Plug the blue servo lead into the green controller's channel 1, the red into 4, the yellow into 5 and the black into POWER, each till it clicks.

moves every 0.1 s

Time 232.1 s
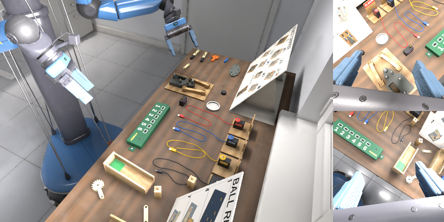C544 R442615384558581489524470408094e338589423 L521632475538567436408530476094e422589488

R500500500500500500492
R497504496499498502500 L501499497502501499500
R493511490496494506483 L502498493505504498500
R485522481493487511500 L505496485510508496500
R476533471492480517479 L508493477516511494500
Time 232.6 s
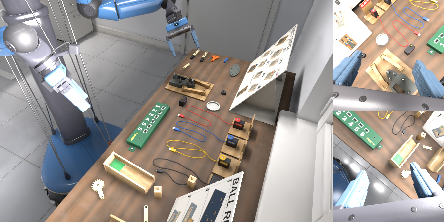C544 R437623378548587491542468415071e340589422 L522630470536572441408536488094e423589488

R469538467492475520500 L509490472518512492500
R464537467494472521491 L509488471517512490500
R459534470498470520500 L508485473516511490500
R455531474503467518492 L507484475514510490500
R451527478507465515500 L505485478510508491500
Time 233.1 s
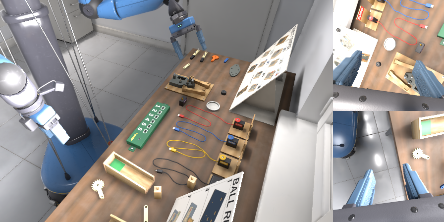C544 R415642361516598507589489456052e348588415 L527623455540581457417552520094e425589489

R448523481511464512500 L503487483507506493500
R449518486514465508500 L502491489505504495500
R454512490515468503500 L501496495
R464507494513476501500 L501499498500501499500
R477503498509484500500
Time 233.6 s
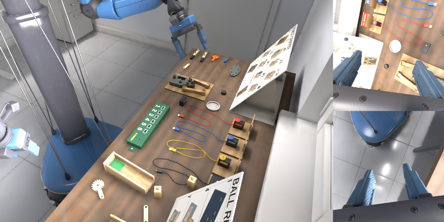C544 R392650355497594533600500507052e352586404 L528620451543581460421555528094e426589489

R488501500505491500500 L500500501
hold
hold
hold
hold
R499500500 B501500503
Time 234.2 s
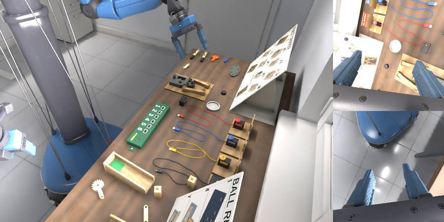C544 R389650355494593537599500515052e352586402 L528620451543581460422555528094e426589489

B502500510
B504501520
B506501529
B508501538
B510502547
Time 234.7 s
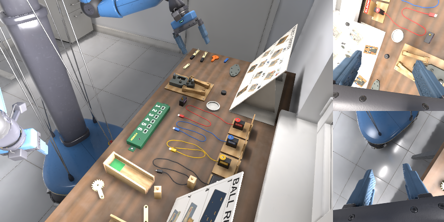C544 R401650356491593536597500524052e360586399 L531620464546581464419555521094e426589492

B512503555
B513502561
B514502567
B515503572
B516504575
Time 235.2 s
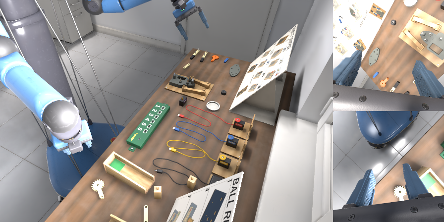C544 R434650362483593533588500547052e384586394 L534620498554581476417555500094e425589500

B516504578
B516503579
B516503578
L499499500 B516503576
B515503573
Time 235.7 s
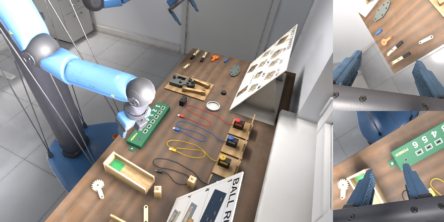C544 R468650379474593527572500569052e414586397 L527620537558581492420555478094e421589510

B514503569
B513503564
B512502557
B511502550
B509502541
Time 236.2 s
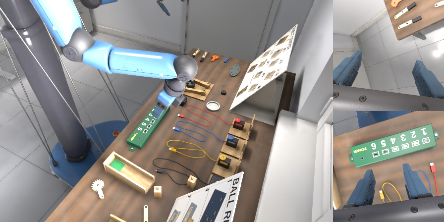C544 R496650403468593519552500586052e436586405 L511620571558581507428555457094e417589517

B507501533
B505500524
B503500514
hold
hold
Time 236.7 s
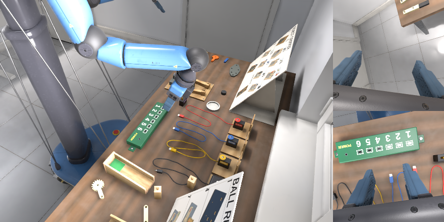C544 R503650411467593517545500589052e443586408 L505620580558581512432555452094e415589518

B500500500
R500503500e500503500 L500503500e500503500
R500510500e500510500 L500510500e500510500
R500518500e500517500 L500518500e500517500
R500523500e501520500 L500524500e500520500
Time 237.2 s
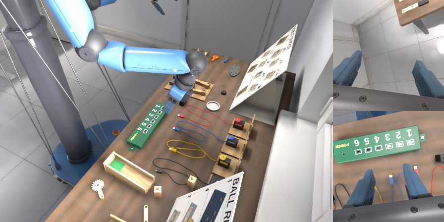C544 R502655411467593517545500589052e443590408 L504625580558581512432555452094e415593518

R500524500e501520500 L500525500e499520499
R500521500e500520500 L500521500e500520500
R500520500e500520500 L500519500e500520500
R500517500e500520500 L500516500e500520500
R500510500e499518500 L499510500e501517501
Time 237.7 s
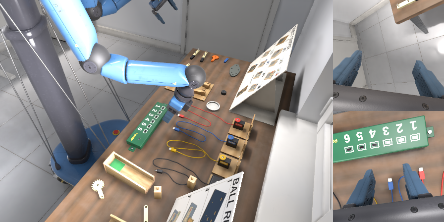C544 R503667411467593517545500589052e443601408 L505637580558581512432555452094e414604518

hold
hold
hold
hold
hold
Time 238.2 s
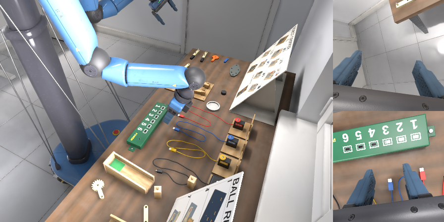C544 R502668411467593517545500589052e443603408 L504637580558581512432555452094e415606518

R502502498500500501470
R505505497501500502500
R507509495502501503500
R509511494502501504500
R509512494503501505500
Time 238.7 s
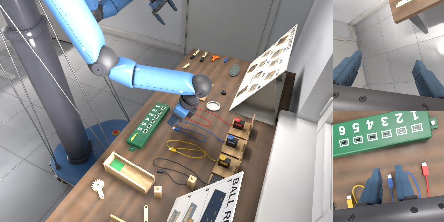C544 R506672409461590520546500589022e450601407 L504637580558581512432555452094e415606518

R508512494503501505500
R507512495502501504500
R505511496501501503500 L500500500
R503509497501500502500
R501506498
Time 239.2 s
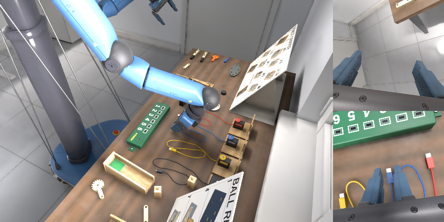C544 R509678407456586524547500588022e462596404 L504637580558581512432555452094e415606518

R499503497
R498501495
R503503495
R507505496
hold
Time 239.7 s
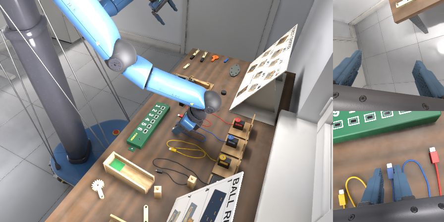C544 R510680405455586524547500588022e465594403 L504637580558581512432555452094e415606518

hold
R501501500499500499478
hold
R501500500500500500500
hold
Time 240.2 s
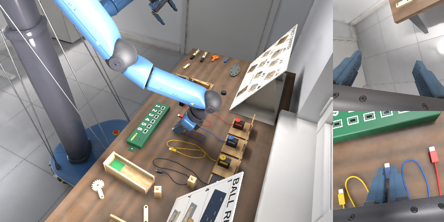C544 R510680405456587523547500588011e466594403 L504637580558581512432555452094e415606518

hold
hold
hold
R499492500
R499485501500500499500
R499482503497500494500
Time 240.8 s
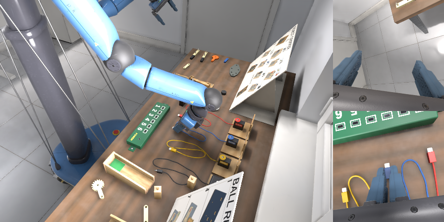C544 R510677405457587523547500588011e463595403 L505637580558581512432555452094e415606518

R498481505494500489500
R496480507492500485500
R494481510490500481500
R493482513489500479500
R492483515488500477500
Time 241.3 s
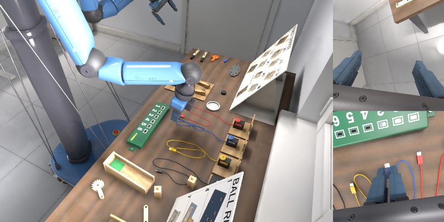C544 R508666409486599507547500588011e437605409 L504637580558581512432555452094e415606518

R491485517487500475500
R490489519487499474500
R489492520487499474500
R489494521487500474500
R489497520487500474500
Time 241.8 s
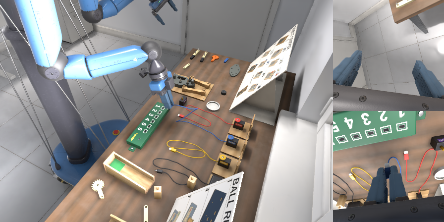C544 R503660419529594484547501588011e407605406 L504637580558581512432555452094e415606518

R489501520488499475500
R489504519488499475500
R490507518488499474500
R490510516489499476500
R492512514491499481500
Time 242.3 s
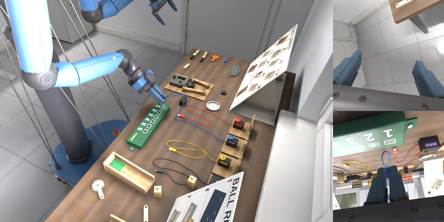C544 R496663430571560463546500589011e406603393 L504637580558581512432555452094e415606518

R495514510494500487500
R497515506
R499512503
R500506501500500500500
hold
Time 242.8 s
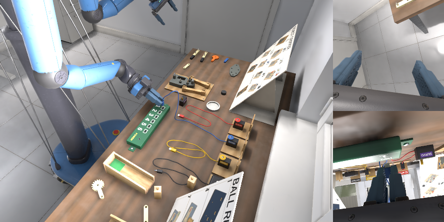C544 R495669433578549460546500589011e411605396 L504637580558581512432555452094e415606518

hold
R500503499
R500506499
R501507500
R500506500
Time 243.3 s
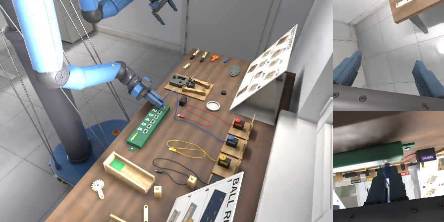C544 R495672433578549460545500589011e412605397 L504637580558581512432555452094e415606518

hold
hold
R500504499
R500506499
R499507499
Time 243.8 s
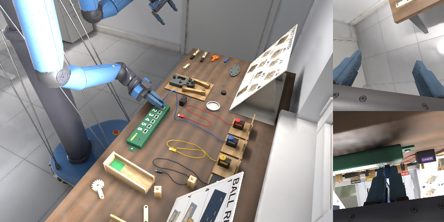C544 R495672433578548460545500589011e412605398 L504637580558581512432555452094e415606518

R500508499
hold
hold
R500503499
R500500499501500502510
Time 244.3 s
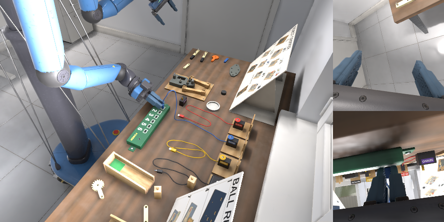C544 R495673433578548460545500589011e413605398 L504637580558581512432555452094e415606518

R500500499501500502506
R499500499500500501500
hold
hold
R500498500
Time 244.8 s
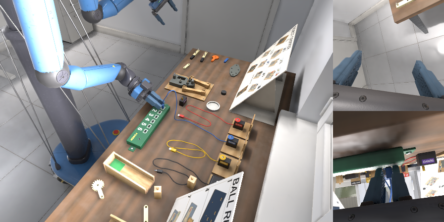C544 R495673433578549460545500589017e412605398 L504637580558581512432555452094e415606518

R500497500500500500483
hold
R500498500
hold
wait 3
R500500500
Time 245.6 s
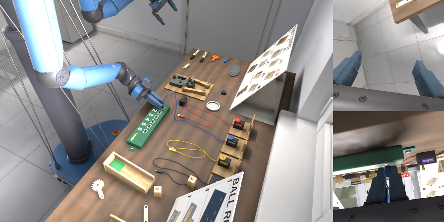C544 R495673433577550461545500589011e412605397 L505637580558581512432555452094e415606518

R500501500
R500503500
R500505500
hold
hold
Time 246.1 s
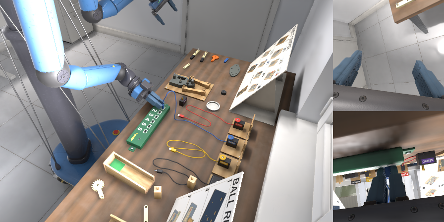C544 R495673433578548460545500589011e413605398 L504637580558581512432555452094e415606518

R500504499
R500505499
hold
hold
R500502499
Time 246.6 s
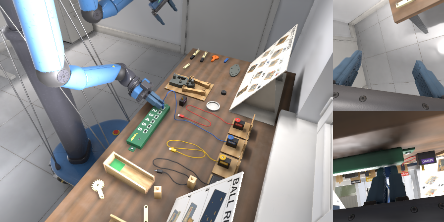C544 R495673433578548460545500589011e413605398 L504637580558581512432555452094e415606518

R500500499
R500499499
hold
hold
R500499499500500499511
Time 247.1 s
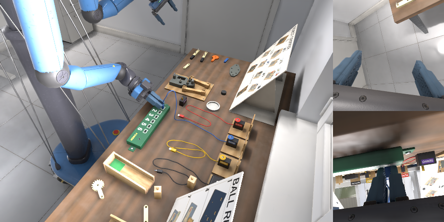C544 R495673433578549461545500589011e412605398 L504637580558581512432555452094e415606518

hold
hold
hold
hold
hold
hold
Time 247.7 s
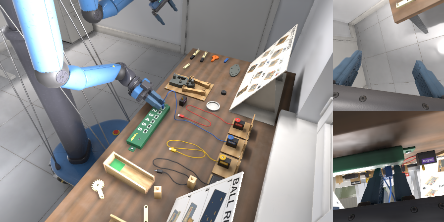C544 R495673433578549461545500589022e412605397 L504637580558581512432555452094e415606518

hold
hold
hold
R494495504
R488489506500500502500
R487482506504500509500
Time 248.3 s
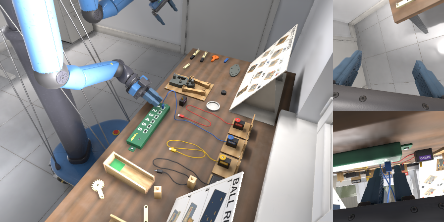C544 R492670435576552461545500589022e412605396 L504637580558581512432555452094e415606518

R489477504508501517500
R497474501510501521500
R506475497512500523500
R515477493512500524500
R521480491512500523500
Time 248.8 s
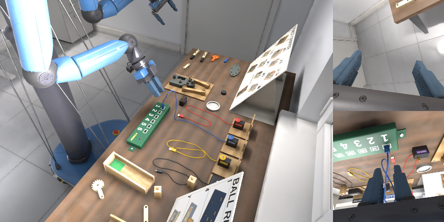C544 R493657434550582474546500589022e404603396 L504637580558581512432555452094e415606518

R526484489511500523500
R530488487511499523500
R533493486512499524500
R534499485511499524500
R533505486511499524500
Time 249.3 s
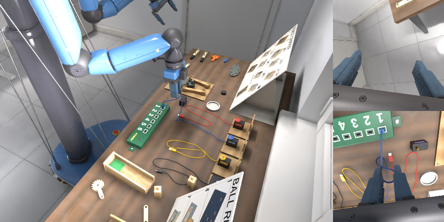C544 R512653426504600498544500590022e428606412 L504637580558581512432555452094e415606518

R530512487511500523500
R524518490510500521500
R518522493509500519500
R512523495507500516500
R507522497505500512500
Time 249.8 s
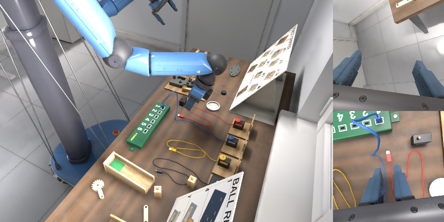C544 R523664421467593516544500590022e461596411 L505637580558581512432555452094e415606518

R502519499503500507500
R500514499
R499508499500500500500
R499503500
R500501500
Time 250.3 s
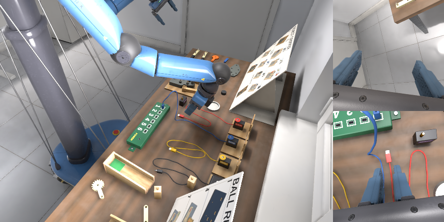C544 R523669421463591517544500590022e468593411 L504637580558581512432555452094e415606518

hold
hold
R497501501501500500500
R493504503501500501500
R489508506501500503500
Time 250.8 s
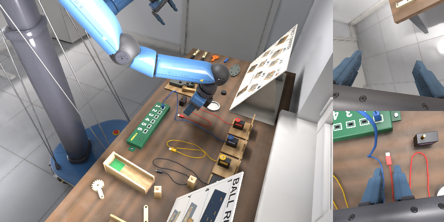C544 R522670422463591518544500590022e467593411 L505637580558581512432555452094e415606518

R486512508502500505500
R486514507503500505500
R488515506503500505500
R492513505
R496509503
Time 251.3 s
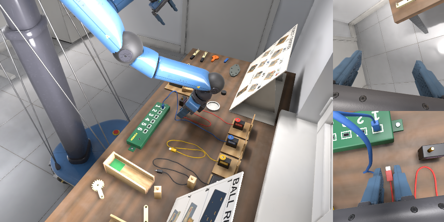C544 R515678426455587522544500590022e469592411 L505637580558581512432555452094e415606518

R499505503500500500500
R502501504
R505501502
R508504498
R506504496
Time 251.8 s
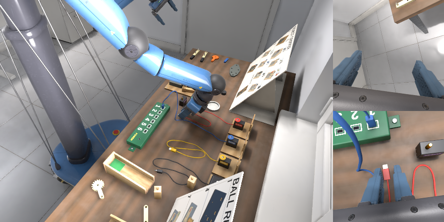C544 R517680426455587522544500590022e474588412 L504637580558581512432555452094e415606518

hold
hold
R500500499500500500478
hold
hold
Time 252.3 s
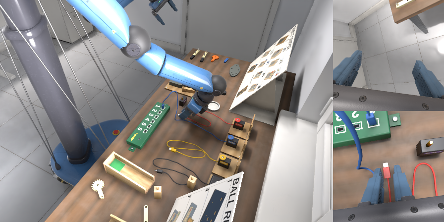C544 R517680426455586522544500590022e476587411 L504637580558581512432555452094e415606518

hold
hold
R500500501
hold
hold
R503493497
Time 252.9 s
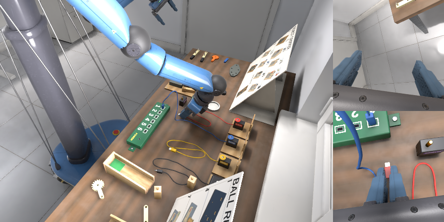C544 R517680426455587522544500590011e476587411 L504637580558581512432555452094e415606518

R506485494499500499500
R505479489498501497500
R503475484497501494500
R499475482496501491500
R496478482494501488500
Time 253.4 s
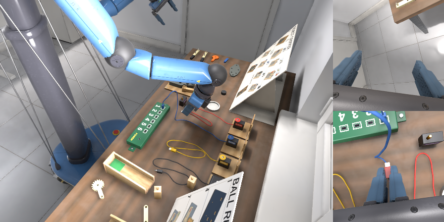C544 R519667418466593517545500589011e463595410 L505637580558581512432555452094e415606518

R492480481492501485500
R488479479490502482500
R483479478489502480500
R479480480488502478500
R476482483487502477500
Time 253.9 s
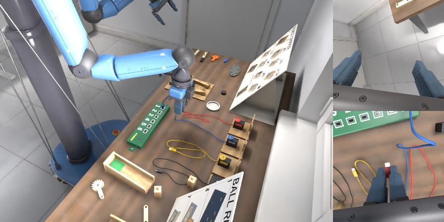C544 R511656407504600498548500588011e433605410 L505637580558581512432555452094e415606518

R474485487487501477500
R473489493487500477500
R473493498487500476500
R473497502487500476500
R475501506487499477500
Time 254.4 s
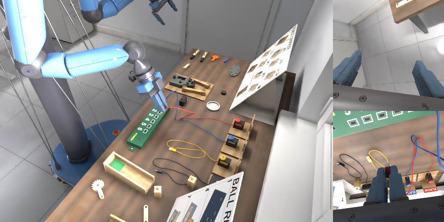C544 R496652405545585474549501587011e394602406 L504637580558581512432555452094e415606518

R478505509488498478500
R481508509490498480500
R485511509491498482500
R488515509491499483500
R490519509493499485500
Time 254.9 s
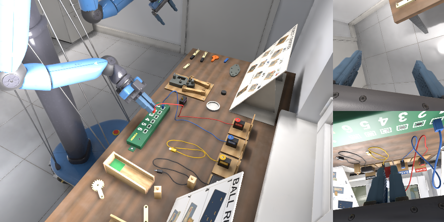C544 R487657410570560462547501588011e388596383 L504637580558581512432555452094e415606518

R493524508495499488500
R495526507497499493500
R497521504
R499514502500500500500
R500507501
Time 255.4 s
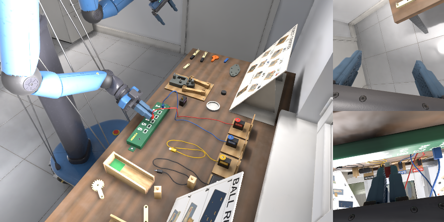C544 R485669413578549461545500589011e399598381 L504637580558581512432555452094e415606518

hold
hold
hold
R500503500
R499507500
R500507500
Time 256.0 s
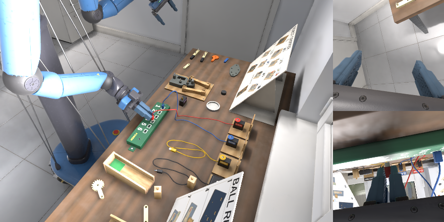C544 R485671413578549461545500589011e399599382 L504637580558581512432555452094e415606518

R500506500
R500504500
hold
hold
R500504500
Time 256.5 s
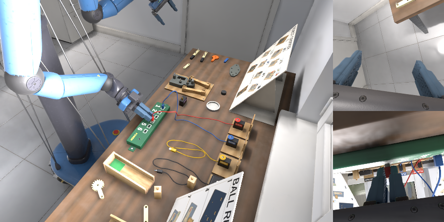C544 R485672413578548461545500589011e400599383 L504637580558581512432555452094e415606518

R500507500
R500508500
R500508500
hold
hold
R500502499
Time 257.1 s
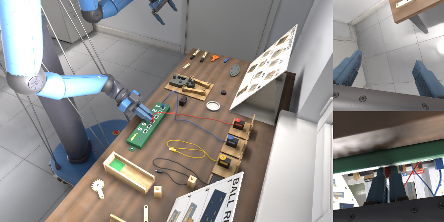C544 R485673413578548460545500589011e401600383 L504637580558581512432555452094e415606518

R500500499
R500499500
hold
R500499500
hold
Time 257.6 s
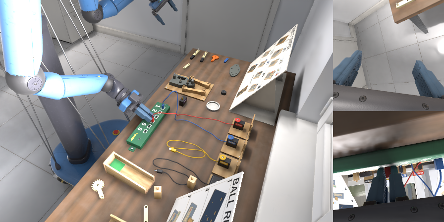C544 R485673413578549461545500589011e400600383 L504637580558581512432555452094e415606518

R500499500500500499511
hold
hold
hold
hold
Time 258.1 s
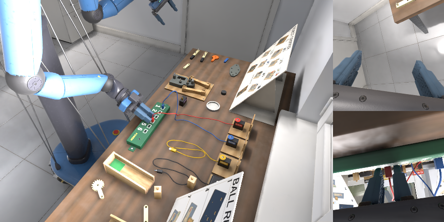C544 R485673413578549461545500589022e400599383 L504637580558581512432555452094e415606518

hold
hold
hold
R494495503
R488490505500501502500
R487483505504501510500
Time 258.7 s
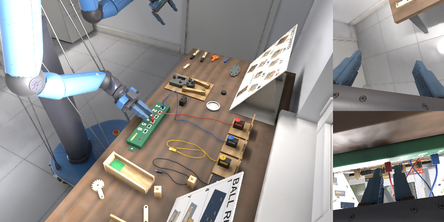C544 R482671415577550460545500589022e402599380 L504637580558581512432555452094e415606518

R490477503509502517500
R496476498510502519500
R503478494510502519500
R509481490509502517500
R513483488508502515500
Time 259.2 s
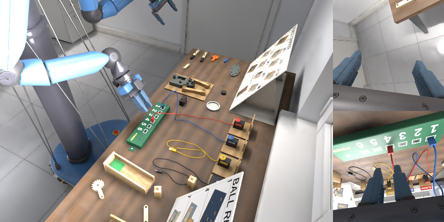C544 R482658412551581471549500587022e385596387 L504637580558581512432555452094e415606518

R516486485508501515500
R518488482508501515500
R522489477509500517500
R526491472510499519500
R530494467511498520500
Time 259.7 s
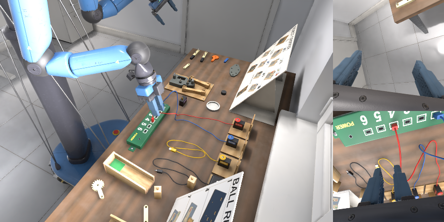C544 R494652400522597488549500587022e398603411 L504637580558581512432555452094e415606518

R533498463511498522500
R533504463511497523500
R530511465511496523500
R525516470510497521500
R518520477508498518500
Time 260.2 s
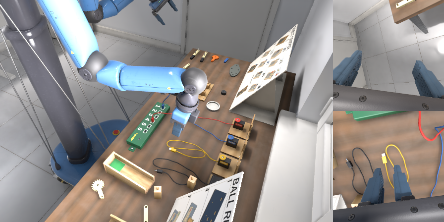C544 R511657381482598509544500590022e443603403 L505637580558581512432555452094e415606518

R512522484507498516500
R507522490506499513500
R504520495504499509500
R501517498502499505500
R500512500500500502500
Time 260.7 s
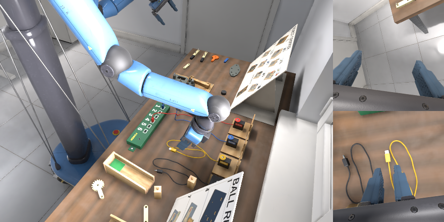C544 R514668377463591517542500591022e463594394 L505637580558581512432555452094e415606518

hold
R500501500
hold
hold
R496502502501500501500
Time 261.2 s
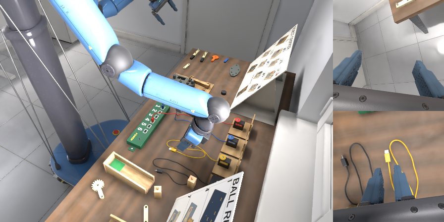C544 R514669377463591517542500591022e463594394 L504637580558581512432555452094e415606518

R492506504501500502500
R488510505501500503500
R485512506502500504500
R485514507503501505500
R487515506502501505500
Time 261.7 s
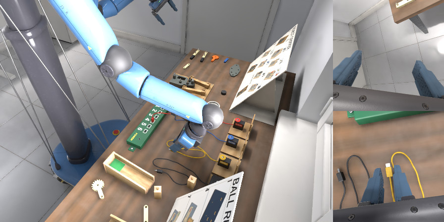C544 R506676380456588521543500590022e463594394 L504637580558581512432555452094e415606518

R492511503501500503500
R497507500
R497504495
R496502491
R501502492
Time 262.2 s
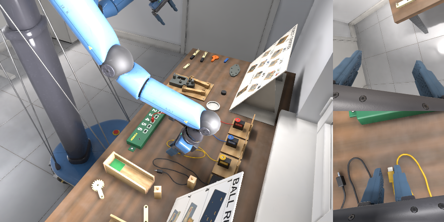C544 R504679378455587521543500590022e464593393 L504637580558581512432555452094e415606518

R507504496
R506503498
hold
hold
R500500500500500500478
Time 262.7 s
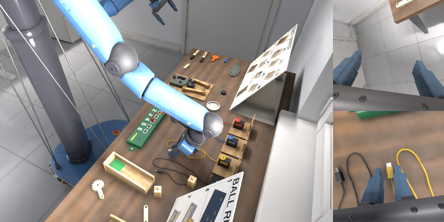C544 R506680378455587521543500590022e468590391 L504637580558581512432555452094e415606518

hold
hold
hold
hold
hold
R500494500
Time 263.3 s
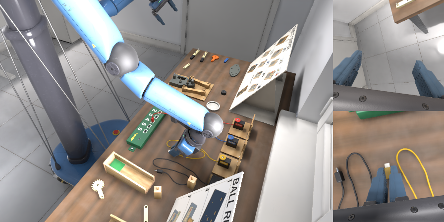C544 R506680378455587521543500590011e468590391 L504637580558581512432555452094e415606518

R500488501500500499500
R499484502498501495500
R497482503496501491500
R496480505494501488500
R494479508493502486500
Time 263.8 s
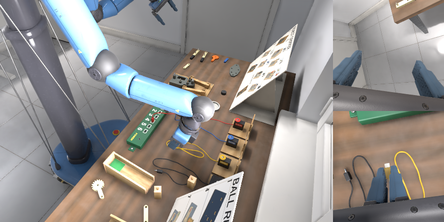C544 R505670379469594515544500590011e452599398 L504637580558581512432555452094e415606518

R493478510492502484500
R491479514490502481500
R488480518489503479500
R484483521488504477500
R482486523487503475500
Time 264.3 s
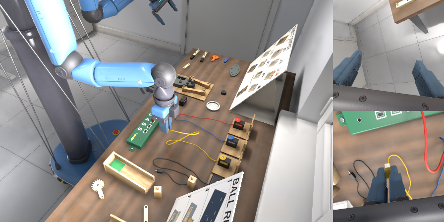C544 R498659389508600495549501587011e421606410 L505637580558581512432555452094e415606518

R481490524486502474500
R480494524485501474500
R481498522486499475500
R482502519487498476500
R484506516489498478500
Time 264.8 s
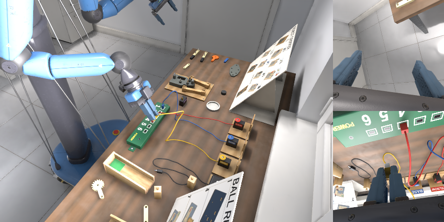C544 R489657400547583471550501586011e383598405 L504637580558581512432555452094e415606518

R487508514490497481500
R489510511491497483500
R491512509492498483500
R493513507493498484500
R494514505493499486500
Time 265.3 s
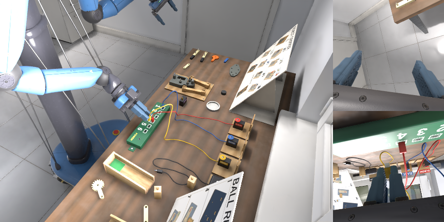C544 R482664406575554461546500589011e387594380 L504637580558581512432555452094e415606518

R496515503496499491500
R498514502
R499510501
hold
hold
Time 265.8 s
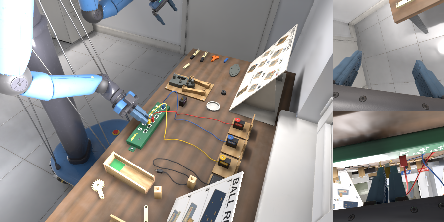C544 R482669407578549461545500589011e394596378 L504637580558581512432555452094e415606518

hold
R499504499
R499507499
R500507500
R500506500
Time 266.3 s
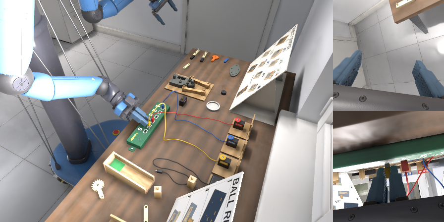C544 R482672406578549461545500589011e394597379 L504637580558581512432555452094e415606518

R500504500
hold
hold
R500504500
R500506500
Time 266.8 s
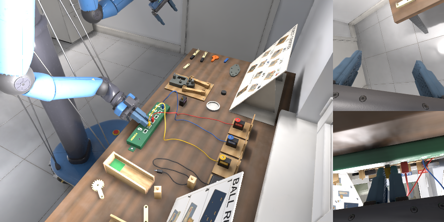C544 R482672407578549461545500589011e395597380 L504637580558581512432555452094e415606518

R500507500500500501500
R500507499
R500505499
hold
hold
R500503499
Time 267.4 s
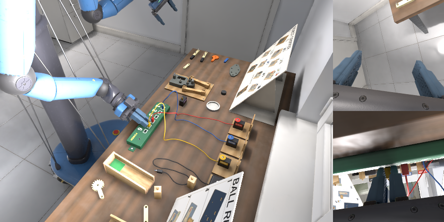C544 R482673407578548460545500589011e396597380 L504637580558581512432555452094e415606518

R500501499501500501510
R500500499500500501506
hold
hold
hold
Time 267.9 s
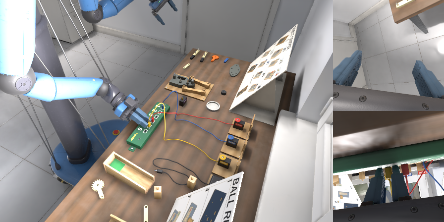C544 R482673406578549460545500589021e395597380 L504637580558581512432555452094e415606518

hold
hold
R500498500
R500497500500500500483
hold
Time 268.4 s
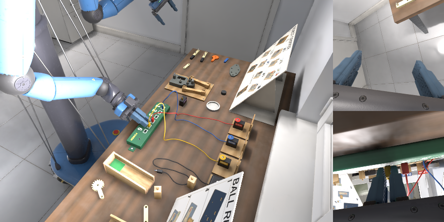C544 R482673406578549461545500589011e395597380 L504637580558581512432555452094e415606518

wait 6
R500498500
hold
hold
R500500500
R499501500
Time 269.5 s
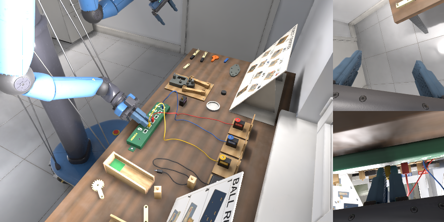C544 R482673406578549461545500589011e395597380 L504637580558581512432555452094e415606518

R499503500
R500504500
R500505500
hold
R500503500501500501500
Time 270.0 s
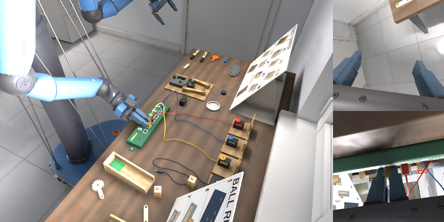C544 R482673407578548460545500589011e396597380 L504637580558581512432555452094e415606518

hold
hold
R500504500
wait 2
R500502499
R500499499
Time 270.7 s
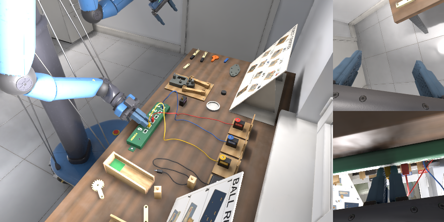C544 R482673407578548460545500589011e396597380 L504637580558581512432555452094e415606518

hold
R499498500
hold
hold
R499499500500500500511
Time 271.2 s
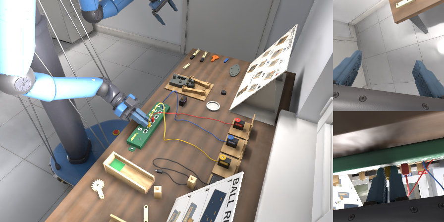C544 R482673407578549461545500589011e395597380 L505637580558581512432555452094e415606518

hold
hold
R500499500
hold
R500500500
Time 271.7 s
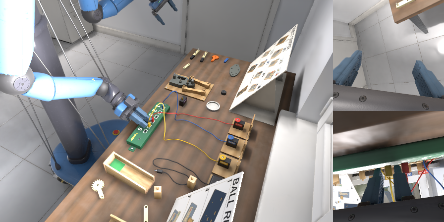C544 R482673406578549461545500589022e395597380 L504637580558581512432555452094e415606518

hold
hold
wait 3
R500501500
hold
hold
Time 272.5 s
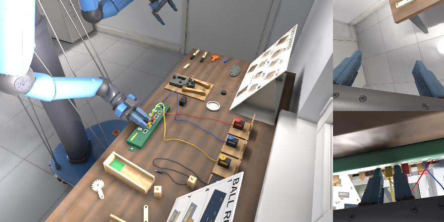C544 R482673406578549461545500589022e395597380 L504637580558581512432555452094e415606518

hold
R495496502
R490491505500500501500
R488485505504499509500
R487480503508499517500
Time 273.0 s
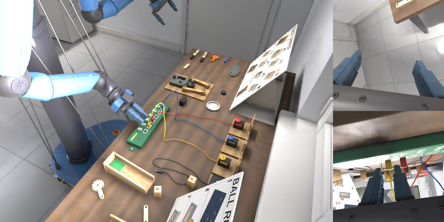C544 R477668408573558464545500589022e395595375 L505637580558581512432555452094e415606518

R491479499509499518500
R498481496508499516500
R503483493506500513500
R505486490505499512500
R507489487505499512500
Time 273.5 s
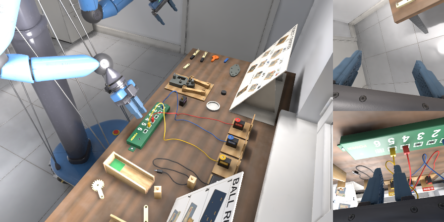C544 R477659405553581474544500590022e374591390 L504637580558581512432555452094e415606518

R509489485505500511500
R511489482506499512500
R513490478506498514500
R517491471507498516500
R520492463508498518500
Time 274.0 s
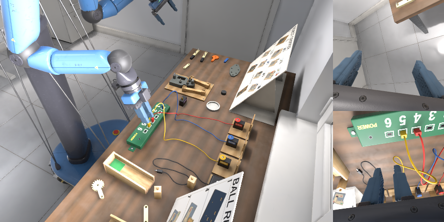C544 R485653392531594486542500591022e385599416 L504637580558581512432555452094e415606518

R522494457508497520500
R523498452508495522500
R523503449509495523500
R522509450508495524500
R519514456507495523500
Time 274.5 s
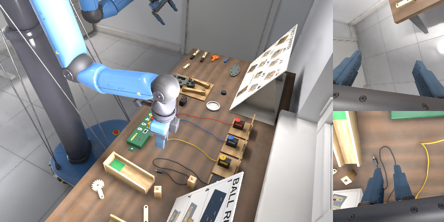C544 R496654368495600503534499594022e430605405 L505637580558581512432555452094e415606518

R515519466506496521500
R510522474505498518500
R507522484503499514500
R504521491502499511500
R501517496501499507500
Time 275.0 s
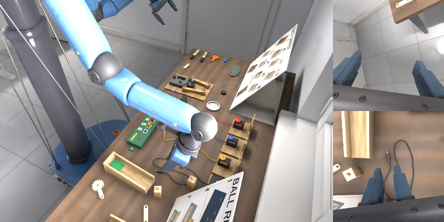C544 R501667354462592512530500596022e456596389 L505637580558581512432555452094e415606518

R500511499
R500505500
hold
R499500501500500500500
hold
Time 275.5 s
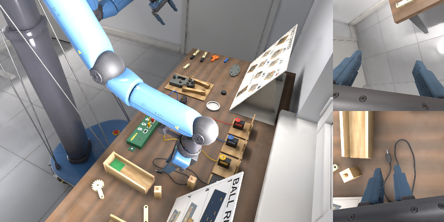C544 R501669355461591512529500596022e458595388 L504637580558581512432555452094e415606518

R499501500
R496503501500499501500
R492506503501498502500
R487510505501496504500
R485512505501495505500
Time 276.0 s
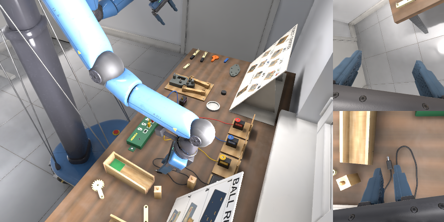C544 R497673356456589511525500597022e457595388 L504637580558581512432555452094e415606518

R486514505501495505500
R488515504501495505500
R493512503
R497507500
R498503495
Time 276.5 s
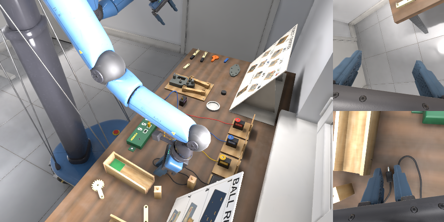C544 R492679357451587510520500598022e458595388 L505637580558581512432555452094e415606518

R499501492
R504502494
R507504497
R506503499
hold
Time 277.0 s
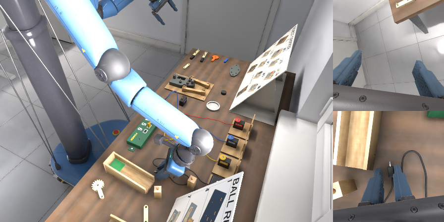C544 R494680355451586510520500598022e462592385 L504637580558581512432555452094e415606518

hold
R501501500500500499478
hold
R501501500500500500500
hold
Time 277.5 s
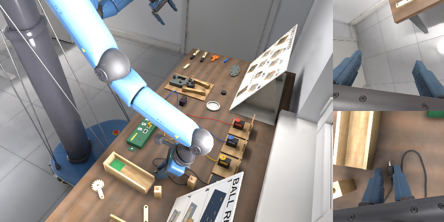C544 R494680355451587510520500598014e463592385 L504637580558581512432555452094e415606518

hold
hold
hold
hold
R499493500500503500500
R499485501500506499500
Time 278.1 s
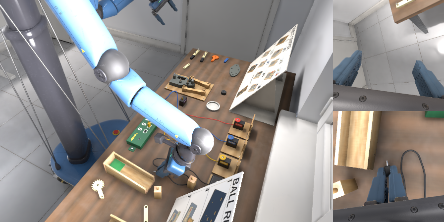C544 R494678355452587511523500597010e462592386 L505637580558581512432555452094e415606518

R500479504499508495500
R499476508497510491500
R497476512495512487500
R496478514494513484500
R495480517493514482500
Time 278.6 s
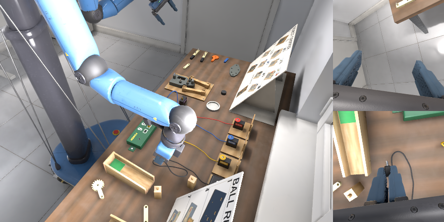C544 R494665361476596511543500590010e443602396 L504637580558581512432555452094e415606518

R495481521491515482500
R494484523489515482500
R492486524488515481500
R489489525486514481500
R488491525485514482500
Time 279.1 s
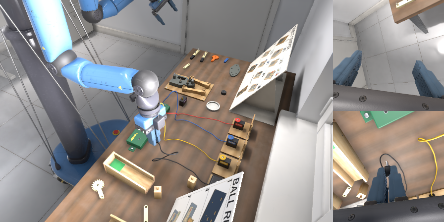C544 R489658374511599489567501575010e414606413 L504637580558581512432555452094e415606518

R487494525484512482500
R485497523483510482500
R485499520483508484500
R486501517484506486500
R487504513485504487500
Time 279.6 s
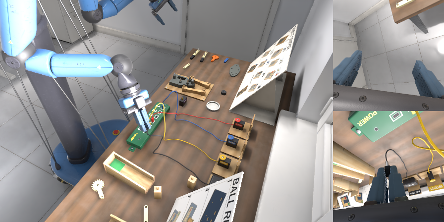C544 R481657385534583455578501562010e384598412 L504637580558581512432555452094e415606518

R488507511486503487500
R488509509485500487500
R488511508484497487500
R489513507485496487500
R491515505487497489500
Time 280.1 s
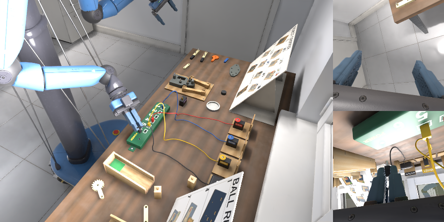C544 R475663390554556437576500565010e383595387 L504637580558581512432555452094e415606518

R494515503491498492500
R497514501496499496500
R499511500
hold
hold
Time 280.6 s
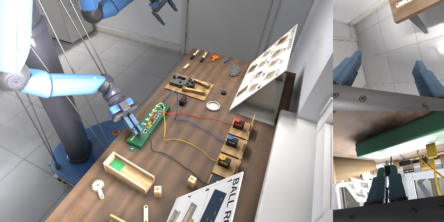C544 R474668390557549434575500566010e391597383 L504637580558581512432555452094e415606518

hold
hold
R500504500
R500507500
R500507501
R500506501
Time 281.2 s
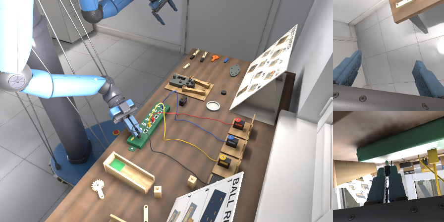C544 R474670390557549434575500566010e391597384 L504637580558581512432555452094e415606518

R499504500
hold
hold
R500505499
R500508499
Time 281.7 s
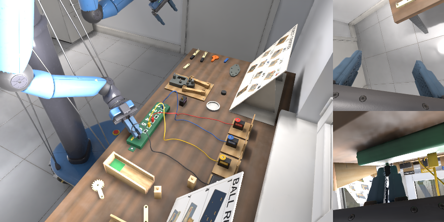C544 R474672390558548434575500566010e392597384 L504637580558581512432555452094e415606518

R500509500
R500509499
hold
hold
R500503499
R500500499
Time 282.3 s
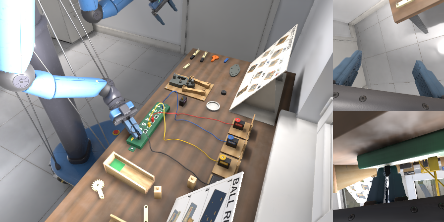C544 R474673390558548434575500566010e393598385 L504637580558581512432555452094e415606518

hold
R500499500
hold
hold
R500499500500500500512
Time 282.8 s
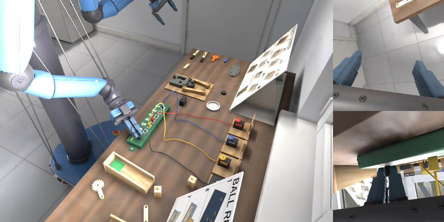C544 R474673390557549434575500566010e392598385 L504637580558581512432555452094e415606518

hold
hold
hold
hold
hold
R497498502501500501500
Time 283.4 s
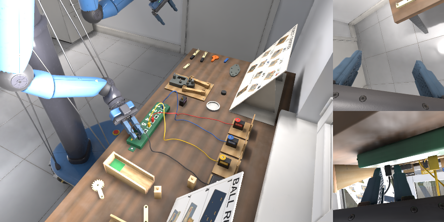C544 R474673390557549434575500566022e392598385 L504637580558581512432555452094e415606518

R494494506502500502500
R491488510504500504500
R488482514507500505521
R488478514508500506500
R489476512508500507535
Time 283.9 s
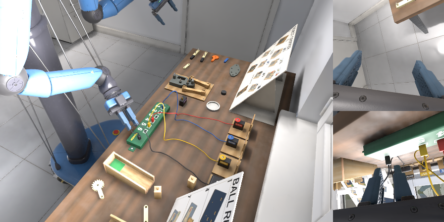C544 R469665396553560440575499566022e392594376 L504637580558581512432555452094e415606518

R492476509507500507500
R495479506506500506500
R497485503504501504500
R499490501502500502500
R500495500501500501500
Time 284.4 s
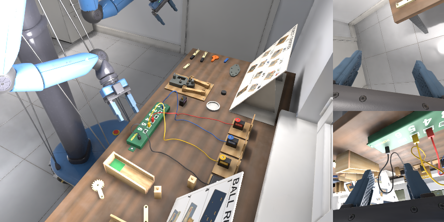C544 R466655399547570446575500566057e387591373 L504637580558581512432555452094e415606518

R500499500
hold
hold
hold
hold
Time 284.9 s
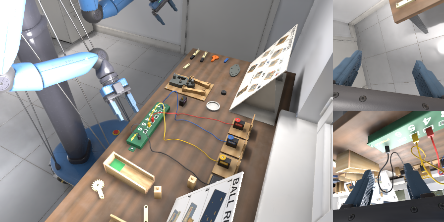C544 R466655399546571446575500566057e387591374 L504637580558581512432555452094e415606518

hold
hold
hold
hold
hold
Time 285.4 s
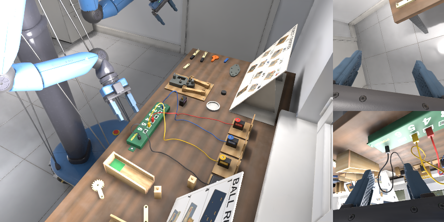C544 R466655399546571446575500566057e387591374 L504637580558581512432555452094e415606518

done
